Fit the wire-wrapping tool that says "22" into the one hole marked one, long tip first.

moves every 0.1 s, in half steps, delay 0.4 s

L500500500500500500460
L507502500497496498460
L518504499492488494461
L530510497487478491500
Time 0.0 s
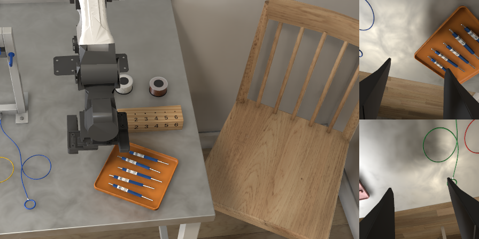C552 R334773427501600502599499515075 L481772447499600500599501514075

L538514496482468487500
L542516496482462484500
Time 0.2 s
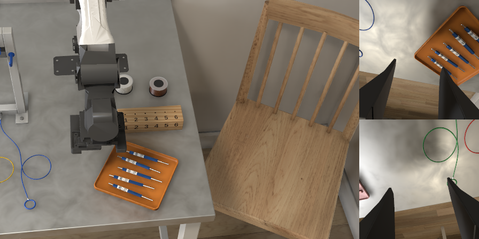C552 R334773427501600502599499515075 L481773447499600499599501515040

L541518495480458483500
L538518496479458482500
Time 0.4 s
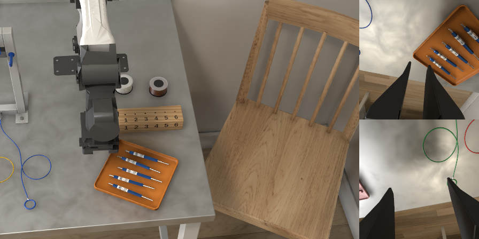C552 R334773427501600502599499515075 L483774447503600496598498522023

L537520497477458483500
L534520498477458483500
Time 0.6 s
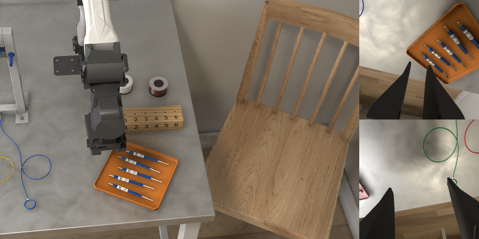C552 R334773427501600502599499515075 L486776446506599492595496530023

L533520499479458485500
L528518499480458483500
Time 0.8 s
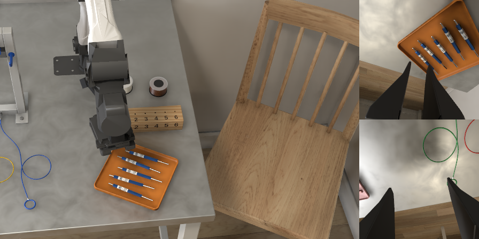C552 R334773427501600502599499515075 L489777446513598488591493541023

L522518497479458482500
L520516497479460482500
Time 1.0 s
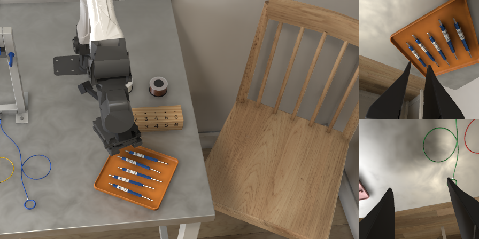C552 R334773427501600502599499515075 L492780445520596483583492555023

L520516497477458483500
L517514497477460483500
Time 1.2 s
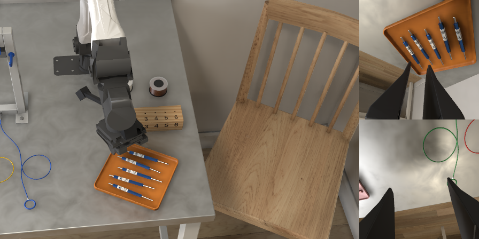C552 R334773427501600502599499515075 L494781445525595481578492562023

L514514498477460483500
L510514500479460482500
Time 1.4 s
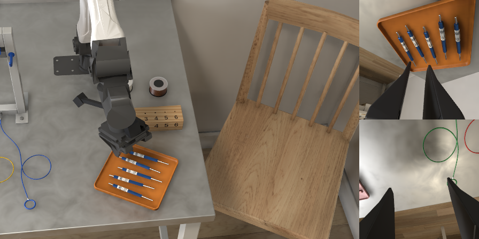C552 R334773427501600502599499515075 L496784445534592479567492574023

L509512502479458482500
L507510500481464486500
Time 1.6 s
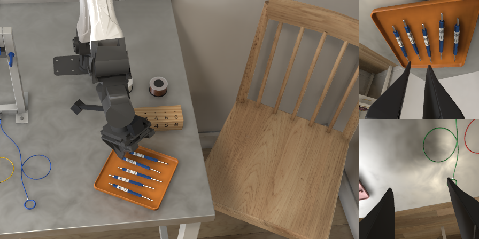C552 R334773427501600502599499515075 L497785445539590478560493580023

L504506501486474489500
L503502500490484493500
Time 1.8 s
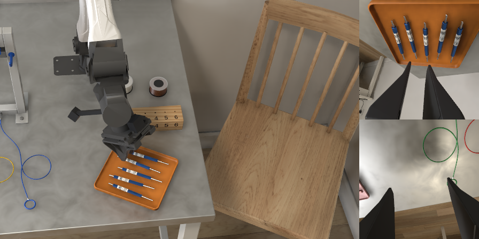C552 R334773427501600502599499515075 L498787445547585478547496588023

hold
L500496500495496496500
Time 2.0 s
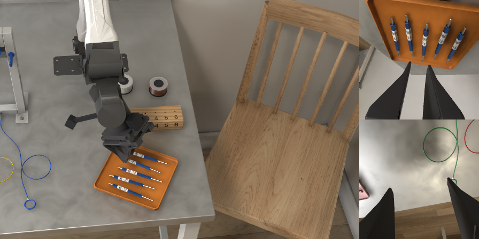C552 R334773427501600502599499515075 L499788445552583479539498592023

hold
hold
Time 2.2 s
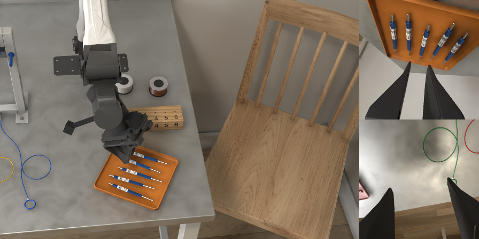C552 R334773427501600502599499515075 L499788445555581480534500594023

L505502496498500499500
L518510493501500498500
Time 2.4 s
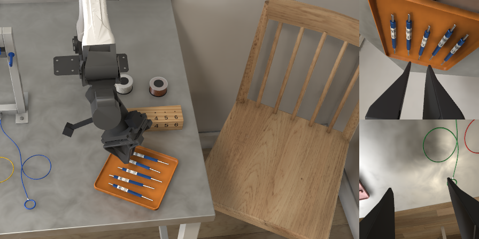C552 R334773427501600502599499515075 L499788445556581480533500594023

L527524490505498496500
L533542489510498497500
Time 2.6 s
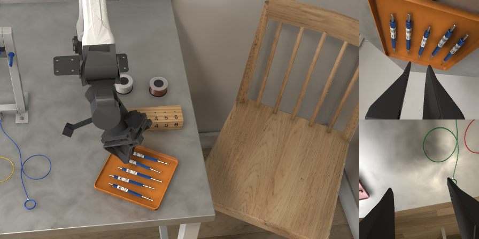C552 R334773427501600502599499515075 L499788445556581480533500594023

L530552493512496497500
L525552493510496497500
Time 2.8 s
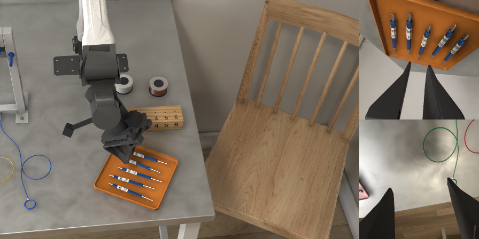C552 R334773427501600502599499515075 L500788445556581480533501594023

L515542493507496498500
L506530492
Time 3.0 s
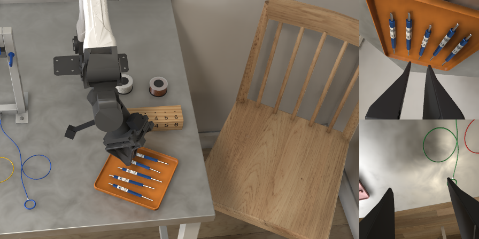C552 R334773427501600502599499515075 L502791444556581483532498595023

L502520494502500497500
hold
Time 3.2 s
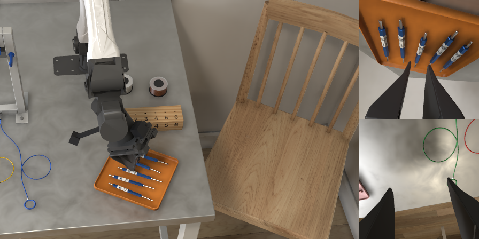C552 R334773427501600502599499515075 L504796445557581487531494595023

hold
hold
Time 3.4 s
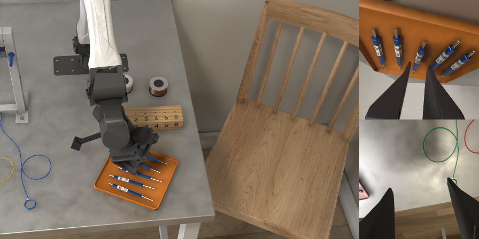C552 R334773427501600502599499515075 L504799444557581488531492595023

L501506498501500498477
hold
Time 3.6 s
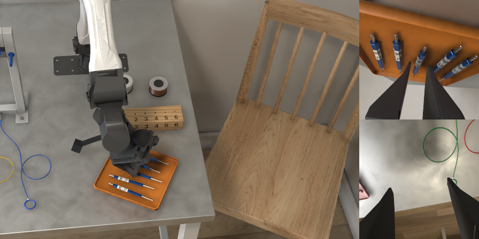C552 R334773427501600502599499515075 L504800444557581488531492595023

hold
hold
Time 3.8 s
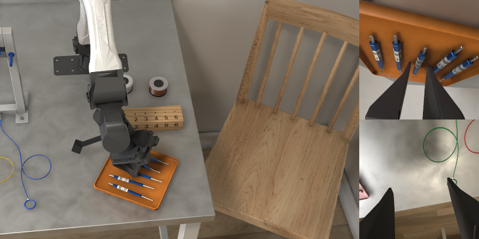C552 R334773427501600502599499515075 L504800444557581488531492595023

hold
hold
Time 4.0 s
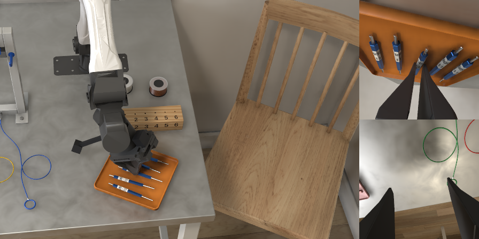C552 R334773427501600502599499515075 L504800444557581488531492595007

L502484501499498502500
L504460505495494506500
L504432515489486514500
L507408520482476521500
L510404527477470525500
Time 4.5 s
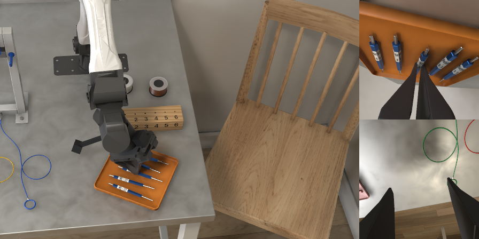C552 R334773427501600502599499515075 L504800444557581489530492595007

L506414532476468529500
L500430537477468531500
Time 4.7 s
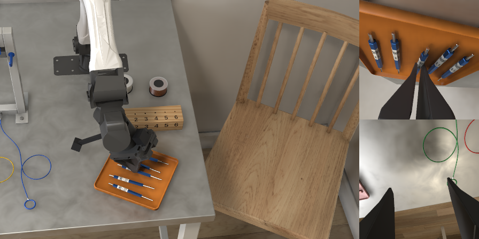C552 R334773427501600502599499515075 L504797446554583490529493596007

L496440539480468530500
L493448540480468530500
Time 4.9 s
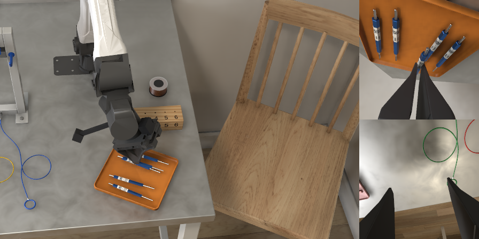C552 R334773427501600502599499515075 L505787448548587489518503598007

L492454538480466530500
L491458536480466530500
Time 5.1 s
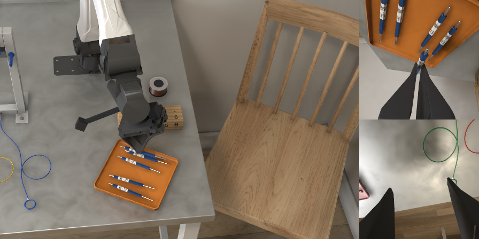C552 R334773427501600502599499515075 L505784451543590488511508599007

L491466536480466530500
L490474534480466530500
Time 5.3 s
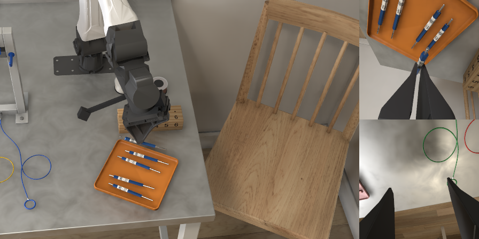C552 R334773427501600502599499515075 L504780455536592488501513599007

L488482536480466530500
L488486533480466530500
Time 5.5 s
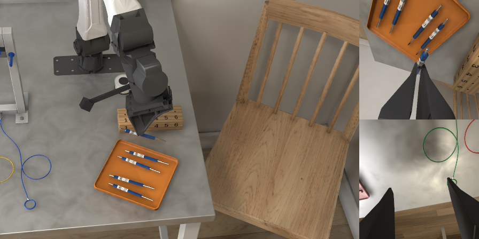C552 R334773427501600502599499515075 L504777457529594485490519598007

L487490531481466529500
L486494529480466530500
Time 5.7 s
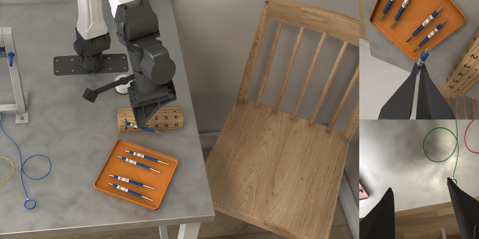C552 R334773427501600502599499515075 L503774460522596481475525594007

L482498531482468531500
L480500530482468531500
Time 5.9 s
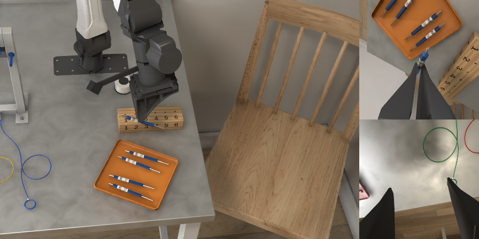C552 R334773427501600502599499515075 L503773462518596477467527590007

L481500529482468531500
L481500526480468530500
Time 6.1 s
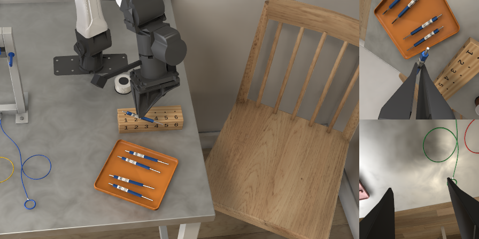C552 R334773427501600502599499515075 L502772463513595473456530585007

L482500524479468532500
L482500521479468532500
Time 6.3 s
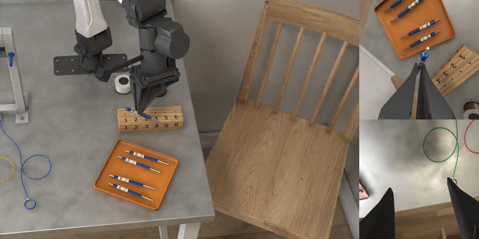C552 R334773427501600502599499515075 L501772466507595469446530579007

L483500520477468531500
L484500518477468531500
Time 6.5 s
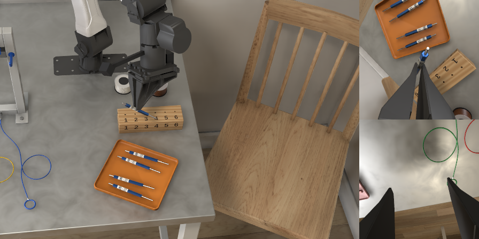C552 R334773427501600502599499515075 L500772468503593464436529571007

L484500518477468531500
L487500518477470531500
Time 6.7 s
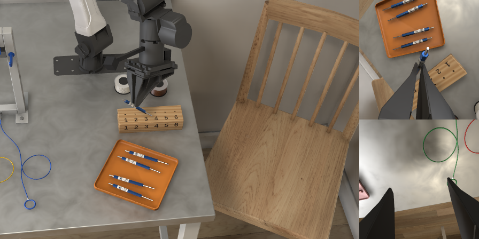C552 R334773427501600502599499515075 L499772470498591459427527563007

L485500517477470531500
L487502515477470531500
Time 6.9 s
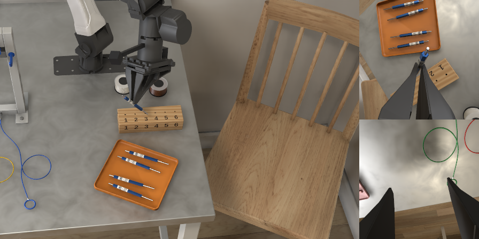C552 R334773427501600502599499515075 L498772471495588453419524554007

L487502515476470529500
L489502514475472531500
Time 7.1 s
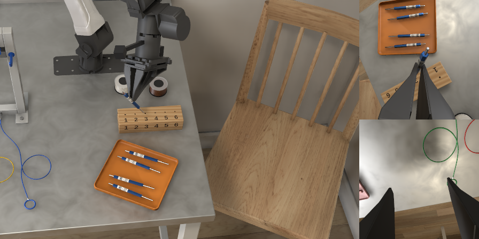C552 R334773427501600502599499515075 L497772472492584447413520545007

L489502514475472531500
L491504513476474529500
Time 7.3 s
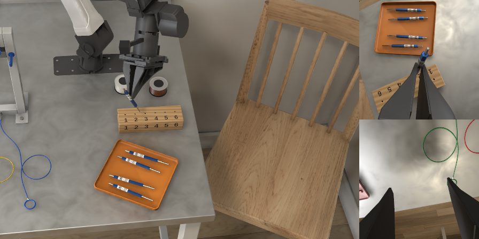C552 R334773427501600502599499515075 L496772474491580441408515535007

L489504512478478526500
L491502508483484520500
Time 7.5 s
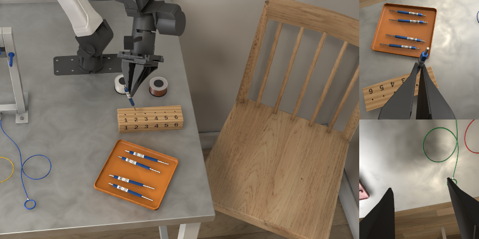C552 R334773427501600502599499515075 L495772475490573433403508524007

L492500507488490513500
L494500505491494508500
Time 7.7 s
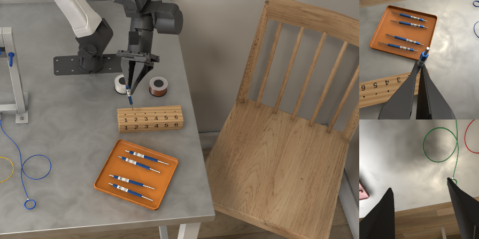C552 R334773427501600502599499515075 L495773476490568428401501516007

L492502504495498506500
hold
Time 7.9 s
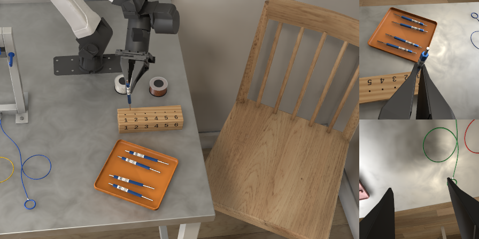C552 R334773427501600502599499515075 L494773477490565425401498511007

hold
L494508501498502499500
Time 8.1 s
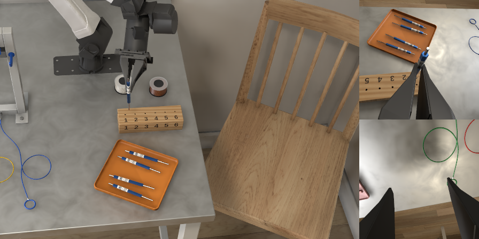C552 R334773427501600502599499515075 L495773477491563423400496509007

L497512500498500496500
L499516502496498495500
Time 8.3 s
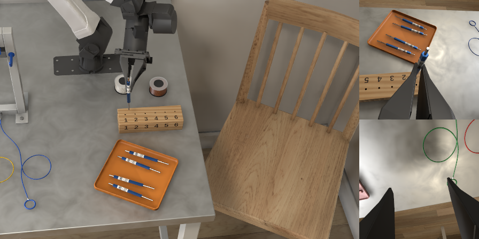C552 R334773427501600502599499515075 L495773477491562422400496508007

L496520502497498498500
L489526504502500504500
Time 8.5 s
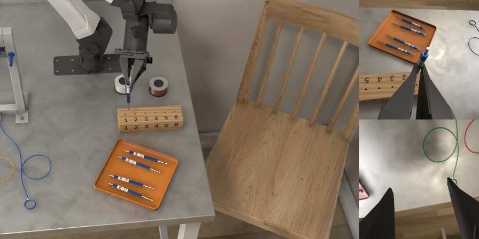C552 R334773427501600502599499515075 L494773477490563423400496509007

L485530507506502509500
L488526506508502509500
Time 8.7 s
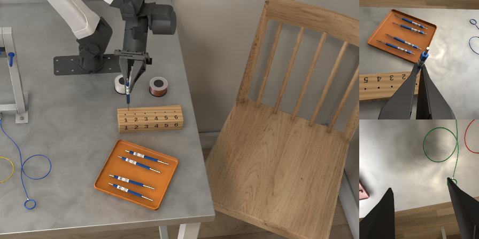C552 R334773427501600502599499515075 L494774477492562422400497508007

L491522506
hold
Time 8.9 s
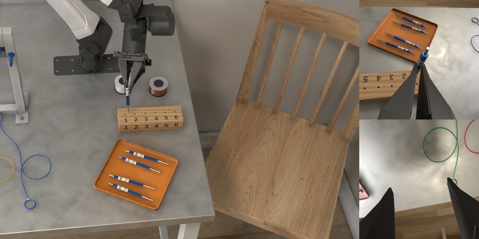C552 R334773427501600502599499515075 L494776477491562422400497508007

hold
hold
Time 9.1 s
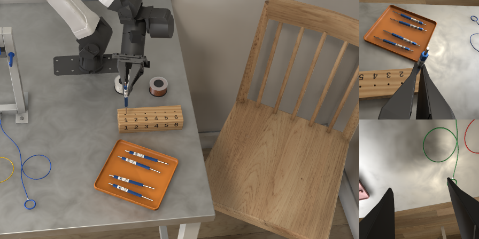C552 R334773427501600502599499515075 L493778478489563423401494509007

L495512504505500504500
L494514505508500503500
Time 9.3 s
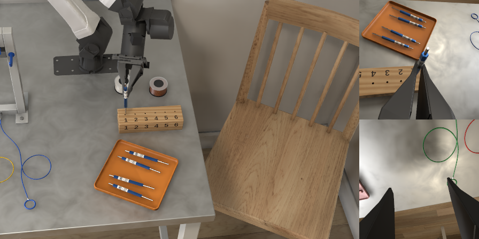C552 R334773427501600502599499515075 L492779478489564424401494509007

L494516508
L495514506508500503500
L496514505
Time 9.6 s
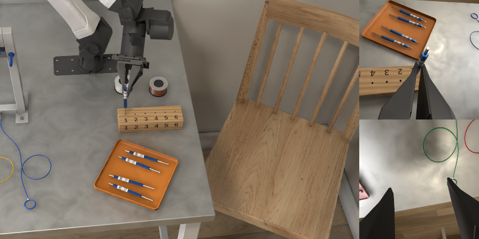C552 R334773427501600502599499515075 L492779478489564424401493509007

hold
L499512504506498502500
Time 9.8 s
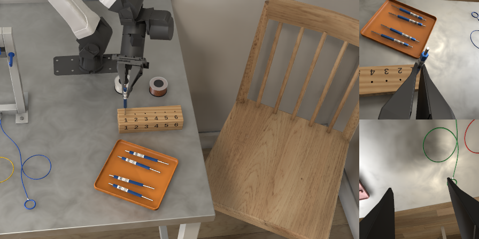C552 R334773427501600502599499515075 L492779478489565425401493509007

hold
hold
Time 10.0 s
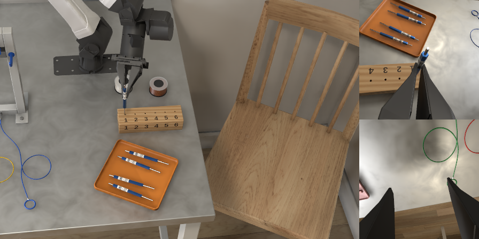C552 R334773427501600502599499515075 L492780478488566426401492509007

L503496502500500497500
L507482500492500494500
L508474499490500493500
L508472496489500494500
L500490497497502500500
L490508500504504505500
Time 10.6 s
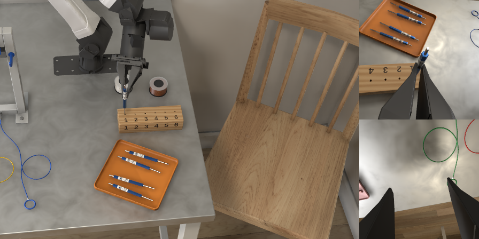C552 R334773427501600502599499515075 L492780479489566425401493509007

L489514502
L490514503505502504500
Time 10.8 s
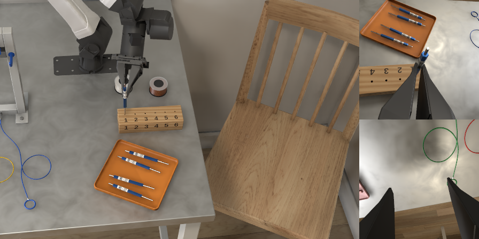C552 R334773427501600502599499515075 L493778479490564424400494508007

L492512504505502504500
L493512502
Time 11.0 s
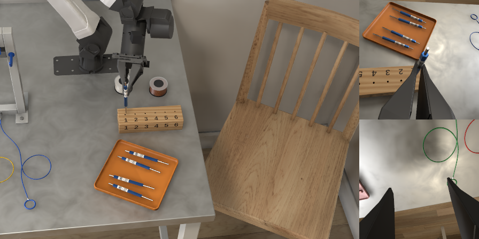C552 R334773427501600502599499515075 L493778478489563423401494509007

hold
hold
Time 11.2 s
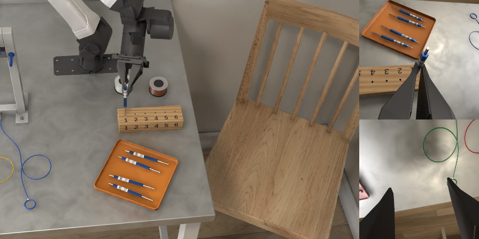C552 R334773427501600502599499515075 L492779478488564424401493509007

L496508502
L496510505504500501500
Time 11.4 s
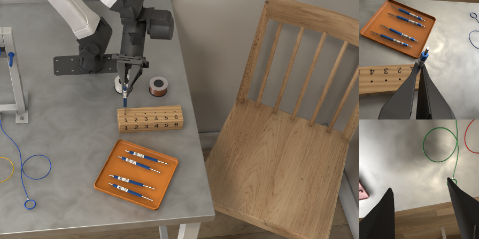C552 R334773427501600502599499515075 L492779479488564424401492509007

hold
L498510503
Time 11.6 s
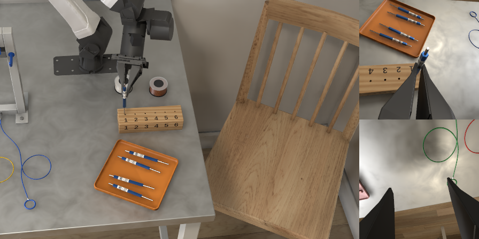C552 R334773427501600502599499515075 L492779479487565425401492510007

L498510503504500501500
hold
hold
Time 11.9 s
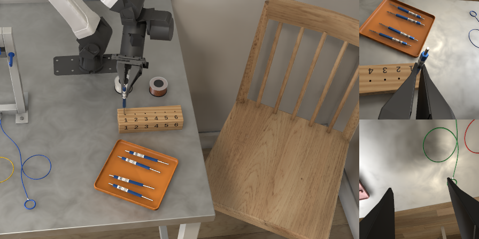C552 R334773427501600502599499515075 L492780479488565425401492510007

L508496499498500496500
L516484495492500494500
L519476491490500493500
L518472493490500493500
L507486498497500498500
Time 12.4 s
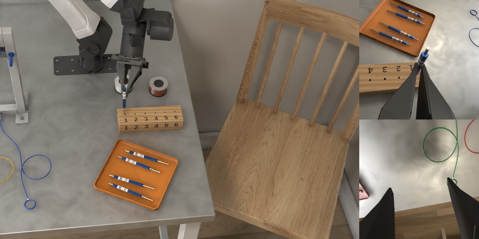C552 R334773427501600502599499515075 L492780479488565425401492509007

L493504502502502504500
L490510503505502504500
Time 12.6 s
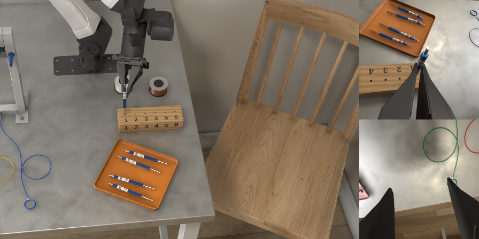C552 R334773427501600502599499515075 L493779478489564424401494510007

L492512504505502504500
L493512502
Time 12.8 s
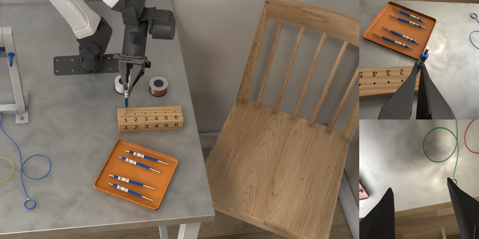C552 R334773427501600502599499515075 L494778478489563423401494510007

L493510502
hold
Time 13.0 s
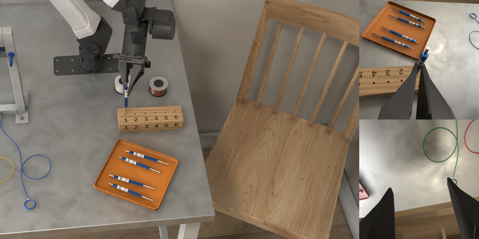C552 R334773427501600502599499515075 L493778478488564424401493510007

hold
L495510504505500504500
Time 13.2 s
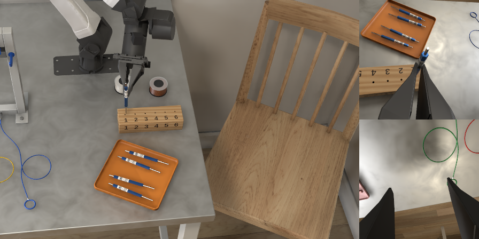C552 R334773427501600502599499515075 L493778478487564424401493510007

L495512504
L496514502505500504500
L496512502504500505500
L496512502505500504500
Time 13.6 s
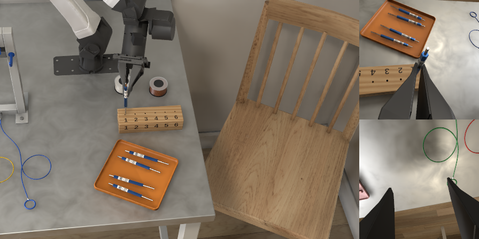C552 R334773427501600502599499515075 L492779479487564425401492510007

L496512502505500504500
hold
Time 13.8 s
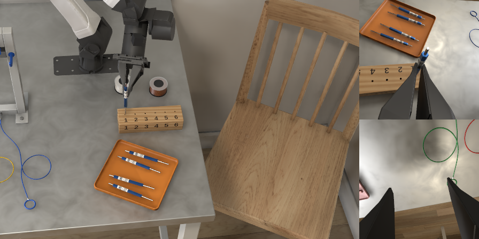C552 R334773427501600502599499515075 L492779479487565425401492510007

hold
L506494499498500496500
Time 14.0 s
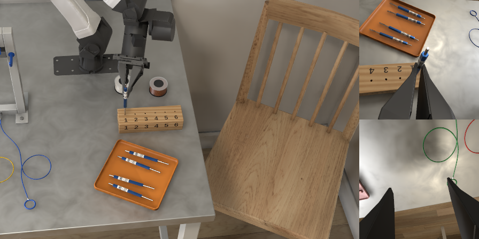C552 R334773427501600502599499515075 L492780479486565425401491510007

L514478495493500490500
L518470493489500487500
L518468493489500487500
L505486496495500496500
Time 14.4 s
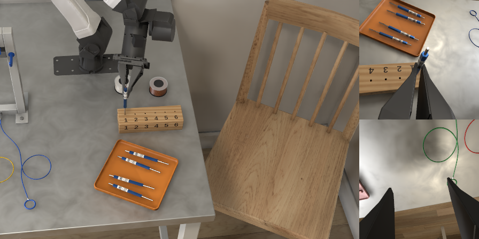C552 R334773427501600502599499515075 L492780479486565425401491510007

L493506502502502504500
L490512503505502506500
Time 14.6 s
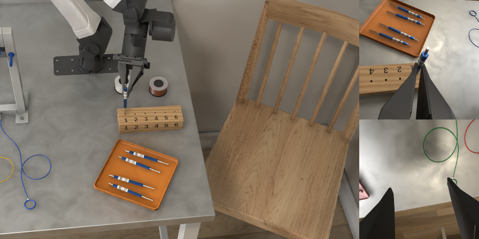C552 R334773427501600502599499515075 L493779479488564425401493510007

L489516504
hold
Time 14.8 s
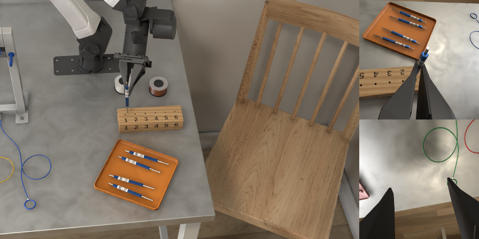C552 R334773427501600502599499515075 L494777478489564424401495510007

hold
hold
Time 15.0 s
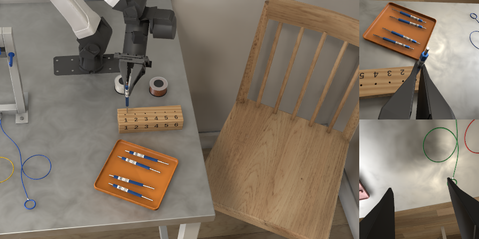C552 R334773427501600502599499515075 L493778478487564424401493511007

L493512502505500504500
L493514502504500505500
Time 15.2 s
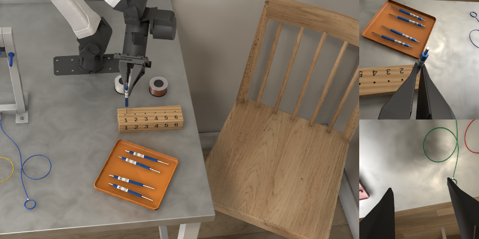C552 R334773427501600502599499515075 L493778478487564425401493511007

L494514501505500506500
L496514502
L498512503504500505500
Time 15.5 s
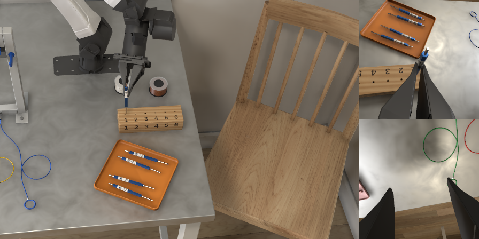C552 R334773427501600502599499515075 L493778478487564425401492511007

L498512503
L498512503505500504500
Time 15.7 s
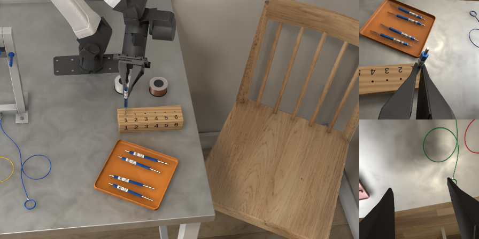C552 R334773427501600502599499515075 L492779479486565425401491511007

hold
hold
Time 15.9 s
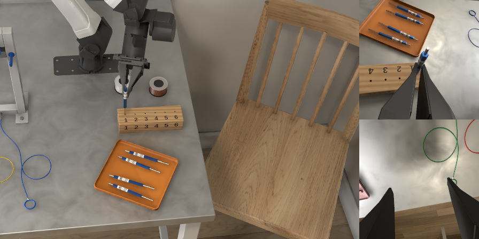C552 R334773427501600502599499515075 L492780479485565425401490511007

L507494500499500494500
L515478496492500487500
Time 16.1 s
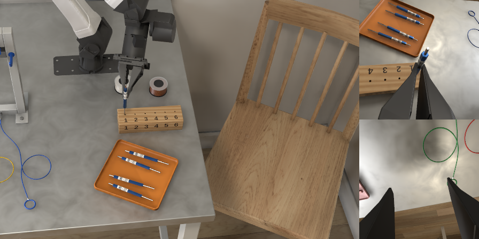C552 R334773427501600502599499515075 L492780478485564425401489511007

L519470494489500484500
L516468495489500484500
L504488498496500495500
L492508501502502504500
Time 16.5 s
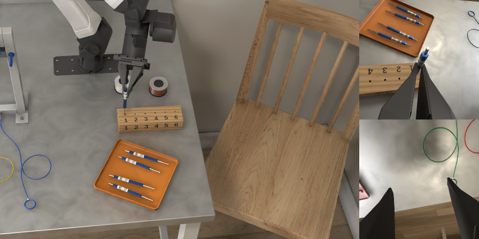C552 R334773427501600502599499515075 L492780479485565425401490511007

L488516503505502506500
L489518504507502508500
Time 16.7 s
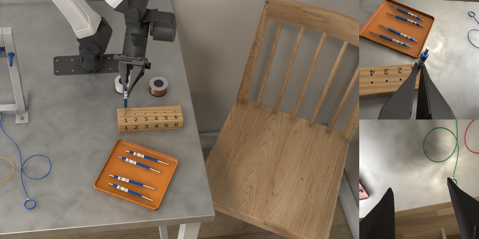C552 R334773427501600502599499515075 L494778478488563424401494511007

L489516504
hold
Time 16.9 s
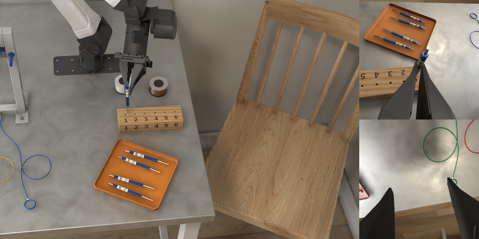C552 R334773427501600502599499515075 L494777478488563423401495511007

hold
hold
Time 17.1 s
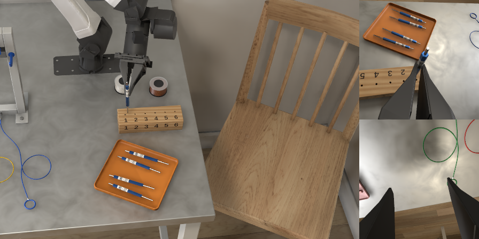C552 R334773427501600502599499515075 L493778478487564424401494512007

L494512505
L494512505504500505500
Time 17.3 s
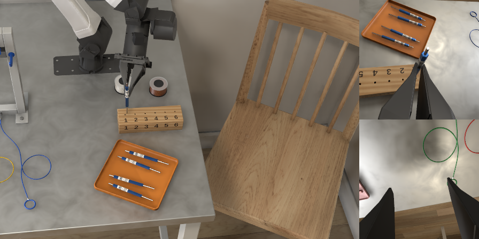C552 R334773427501600502599499515075 L493778478486564424401493512007

L494514505505500506500
L495514504
L495514504504500505500
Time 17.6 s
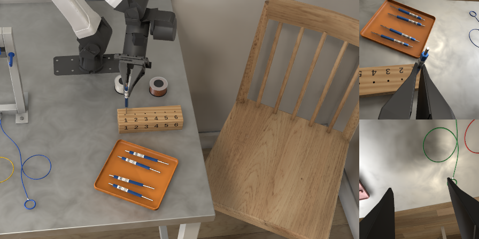C552 R334773427501600502599499515075 L493778478486564424401493512007

L498512503505500504500
hold
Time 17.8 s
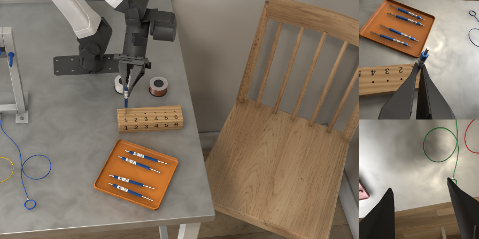C552 R334773427501600502599499515075 L493779479485564425401491512007

hold
L500512503
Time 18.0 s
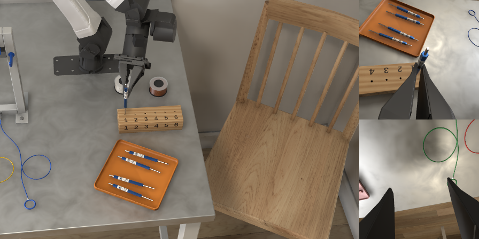C552 R334773427501600502599499515075 L492779479485564425401490512007

L500514503
L502516501
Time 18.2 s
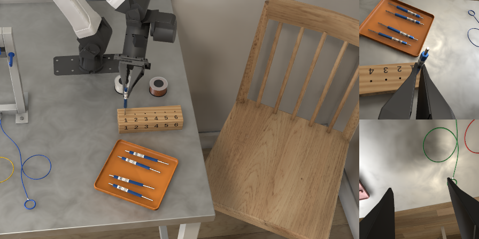C552 R334773427501600502599499515075 L492780479484564425401490512007

L502516501506500502500
hold
L500512503
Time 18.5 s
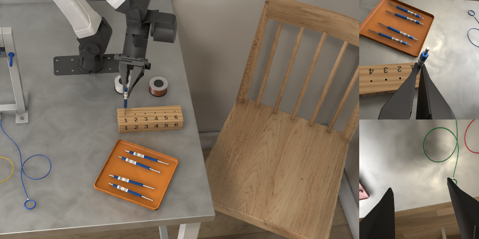C552 R334773427501600502599499515075 L492780479484564425401489512007

hold
hold
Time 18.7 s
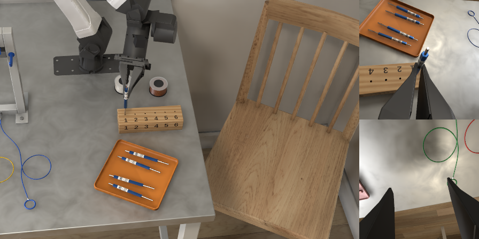C552 R334773427501600502599499515075 L493780479484564425401489512007

L500514503
L500520503504500498500
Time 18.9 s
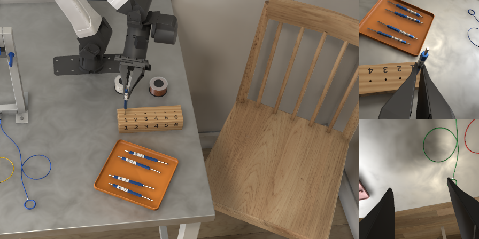C552 R334773427501600502599499515075 L493781479483565426401488512007

L500528503502498497500
L502530504
L502534504
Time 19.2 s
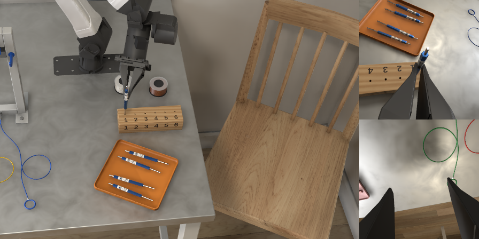C552 R334773427501600502599499515075 L493781479483565426401488512007

L500534503501498498500
L499532504
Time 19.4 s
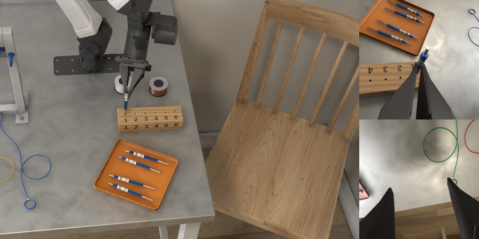C552 R334773427501600502599499515075 L493782479484565426401489512007

L499524504
L499520504
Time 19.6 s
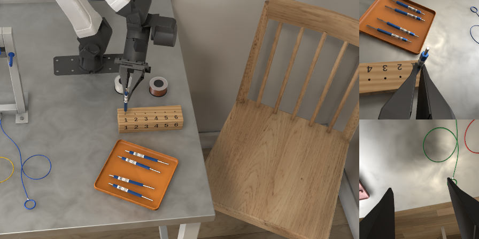C552 R334773427501600502599499515075 L493784479484565425401489512007

hold
hold
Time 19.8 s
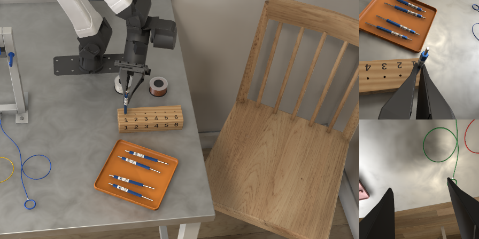C552 R334773427501600502599499515075 L493786479485565425401490511007

L500520507508498499525
hold
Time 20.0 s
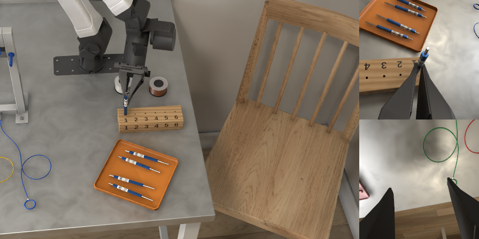C552 R334773427501600502599499515075 L493787479485564424401490511007

hold
hold
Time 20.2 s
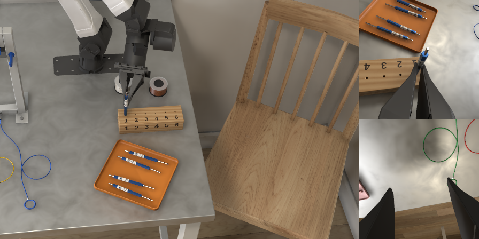C552 R334773427501600502599499515075 L493787479485563424401490512007

L499508504
L501496513506500499500
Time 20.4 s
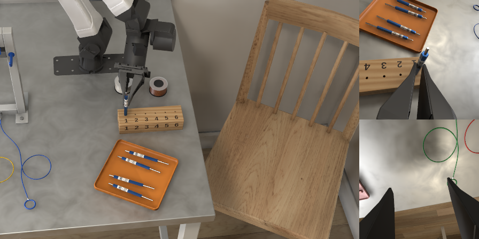C552 R334773427501600502599499515075 L493787479485564425401490511030

L500476527508502499500
L505442544514504498500
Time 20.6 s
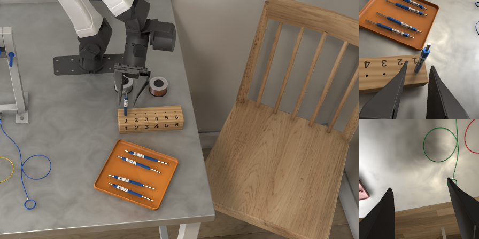C552 R334773427501600502599499515075 L493788479485565425401490511032

L508408553518506493500
L506386556520508493500
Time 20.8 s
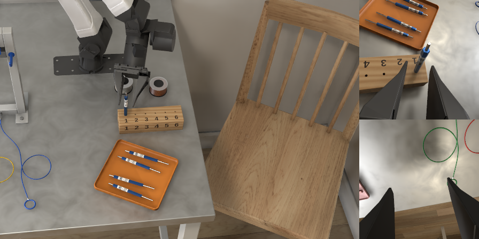C552 R334773427501600502599499515075 L493788479485565425401490511032

L504382552521506495500
L506406539518504496500
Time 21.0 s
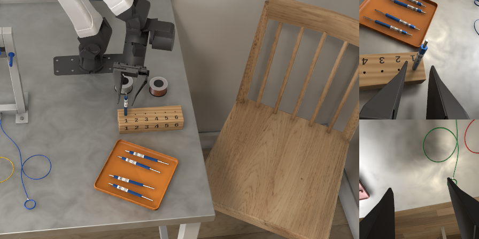C552 R334773427501600502599499515075 L492786482484566427401488511032

L511438526
L509470514
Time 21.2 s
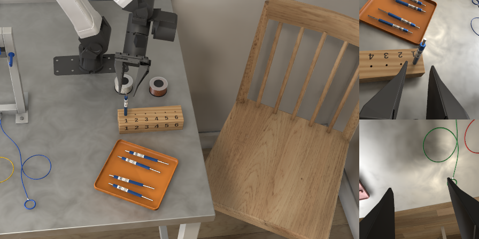C552 R334773427501600502599499515075 L493775487483570431401488513032

L508486506504502498500
hold
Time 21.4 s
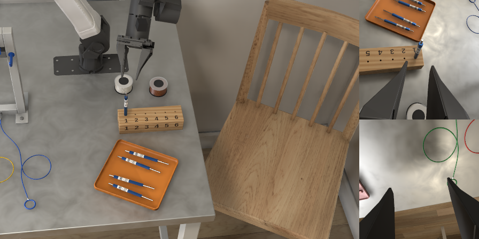C552 R334773427501600502599499515075 L493767490482573434402488513032

L503496502
hold
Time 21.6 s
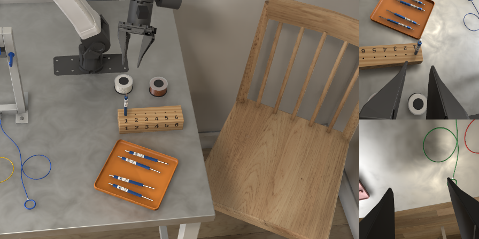C552 R334773427501600502599499515075 L493762491483575436402489514032

hold
hold
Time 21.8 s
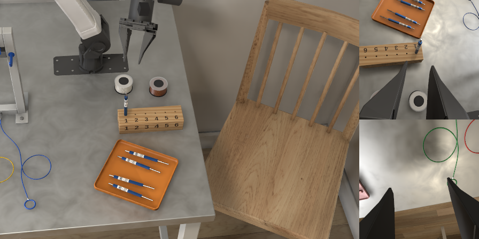C552 R334773427501600502599499515075 L494762492482575437402489514032

hold
hold
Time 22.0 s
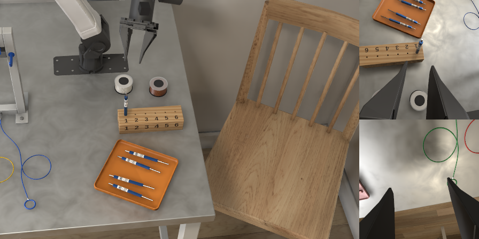C552 R334773427501600502599499515075 L494762492483575437402489514032

hold
hold
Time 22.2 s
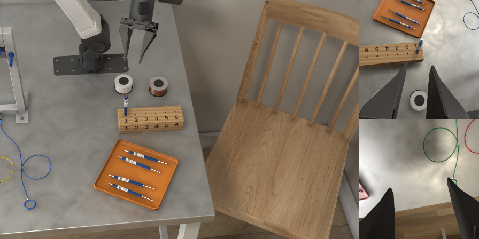C552 R334773427501600502599499515075 L494762492483575437402489514032

hold
hold
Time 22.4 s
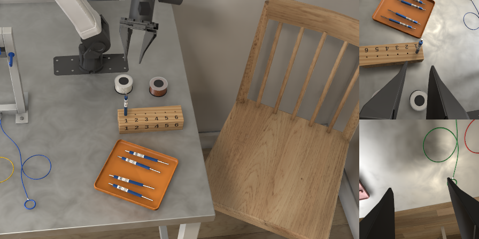C552 R334773427501600502599499515075 L494762492483575437402489514032

hold
hold
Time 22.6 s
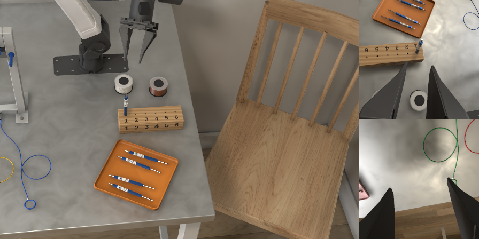C552 R334773427501600502599499515075 L494762492483575437402489514032

done
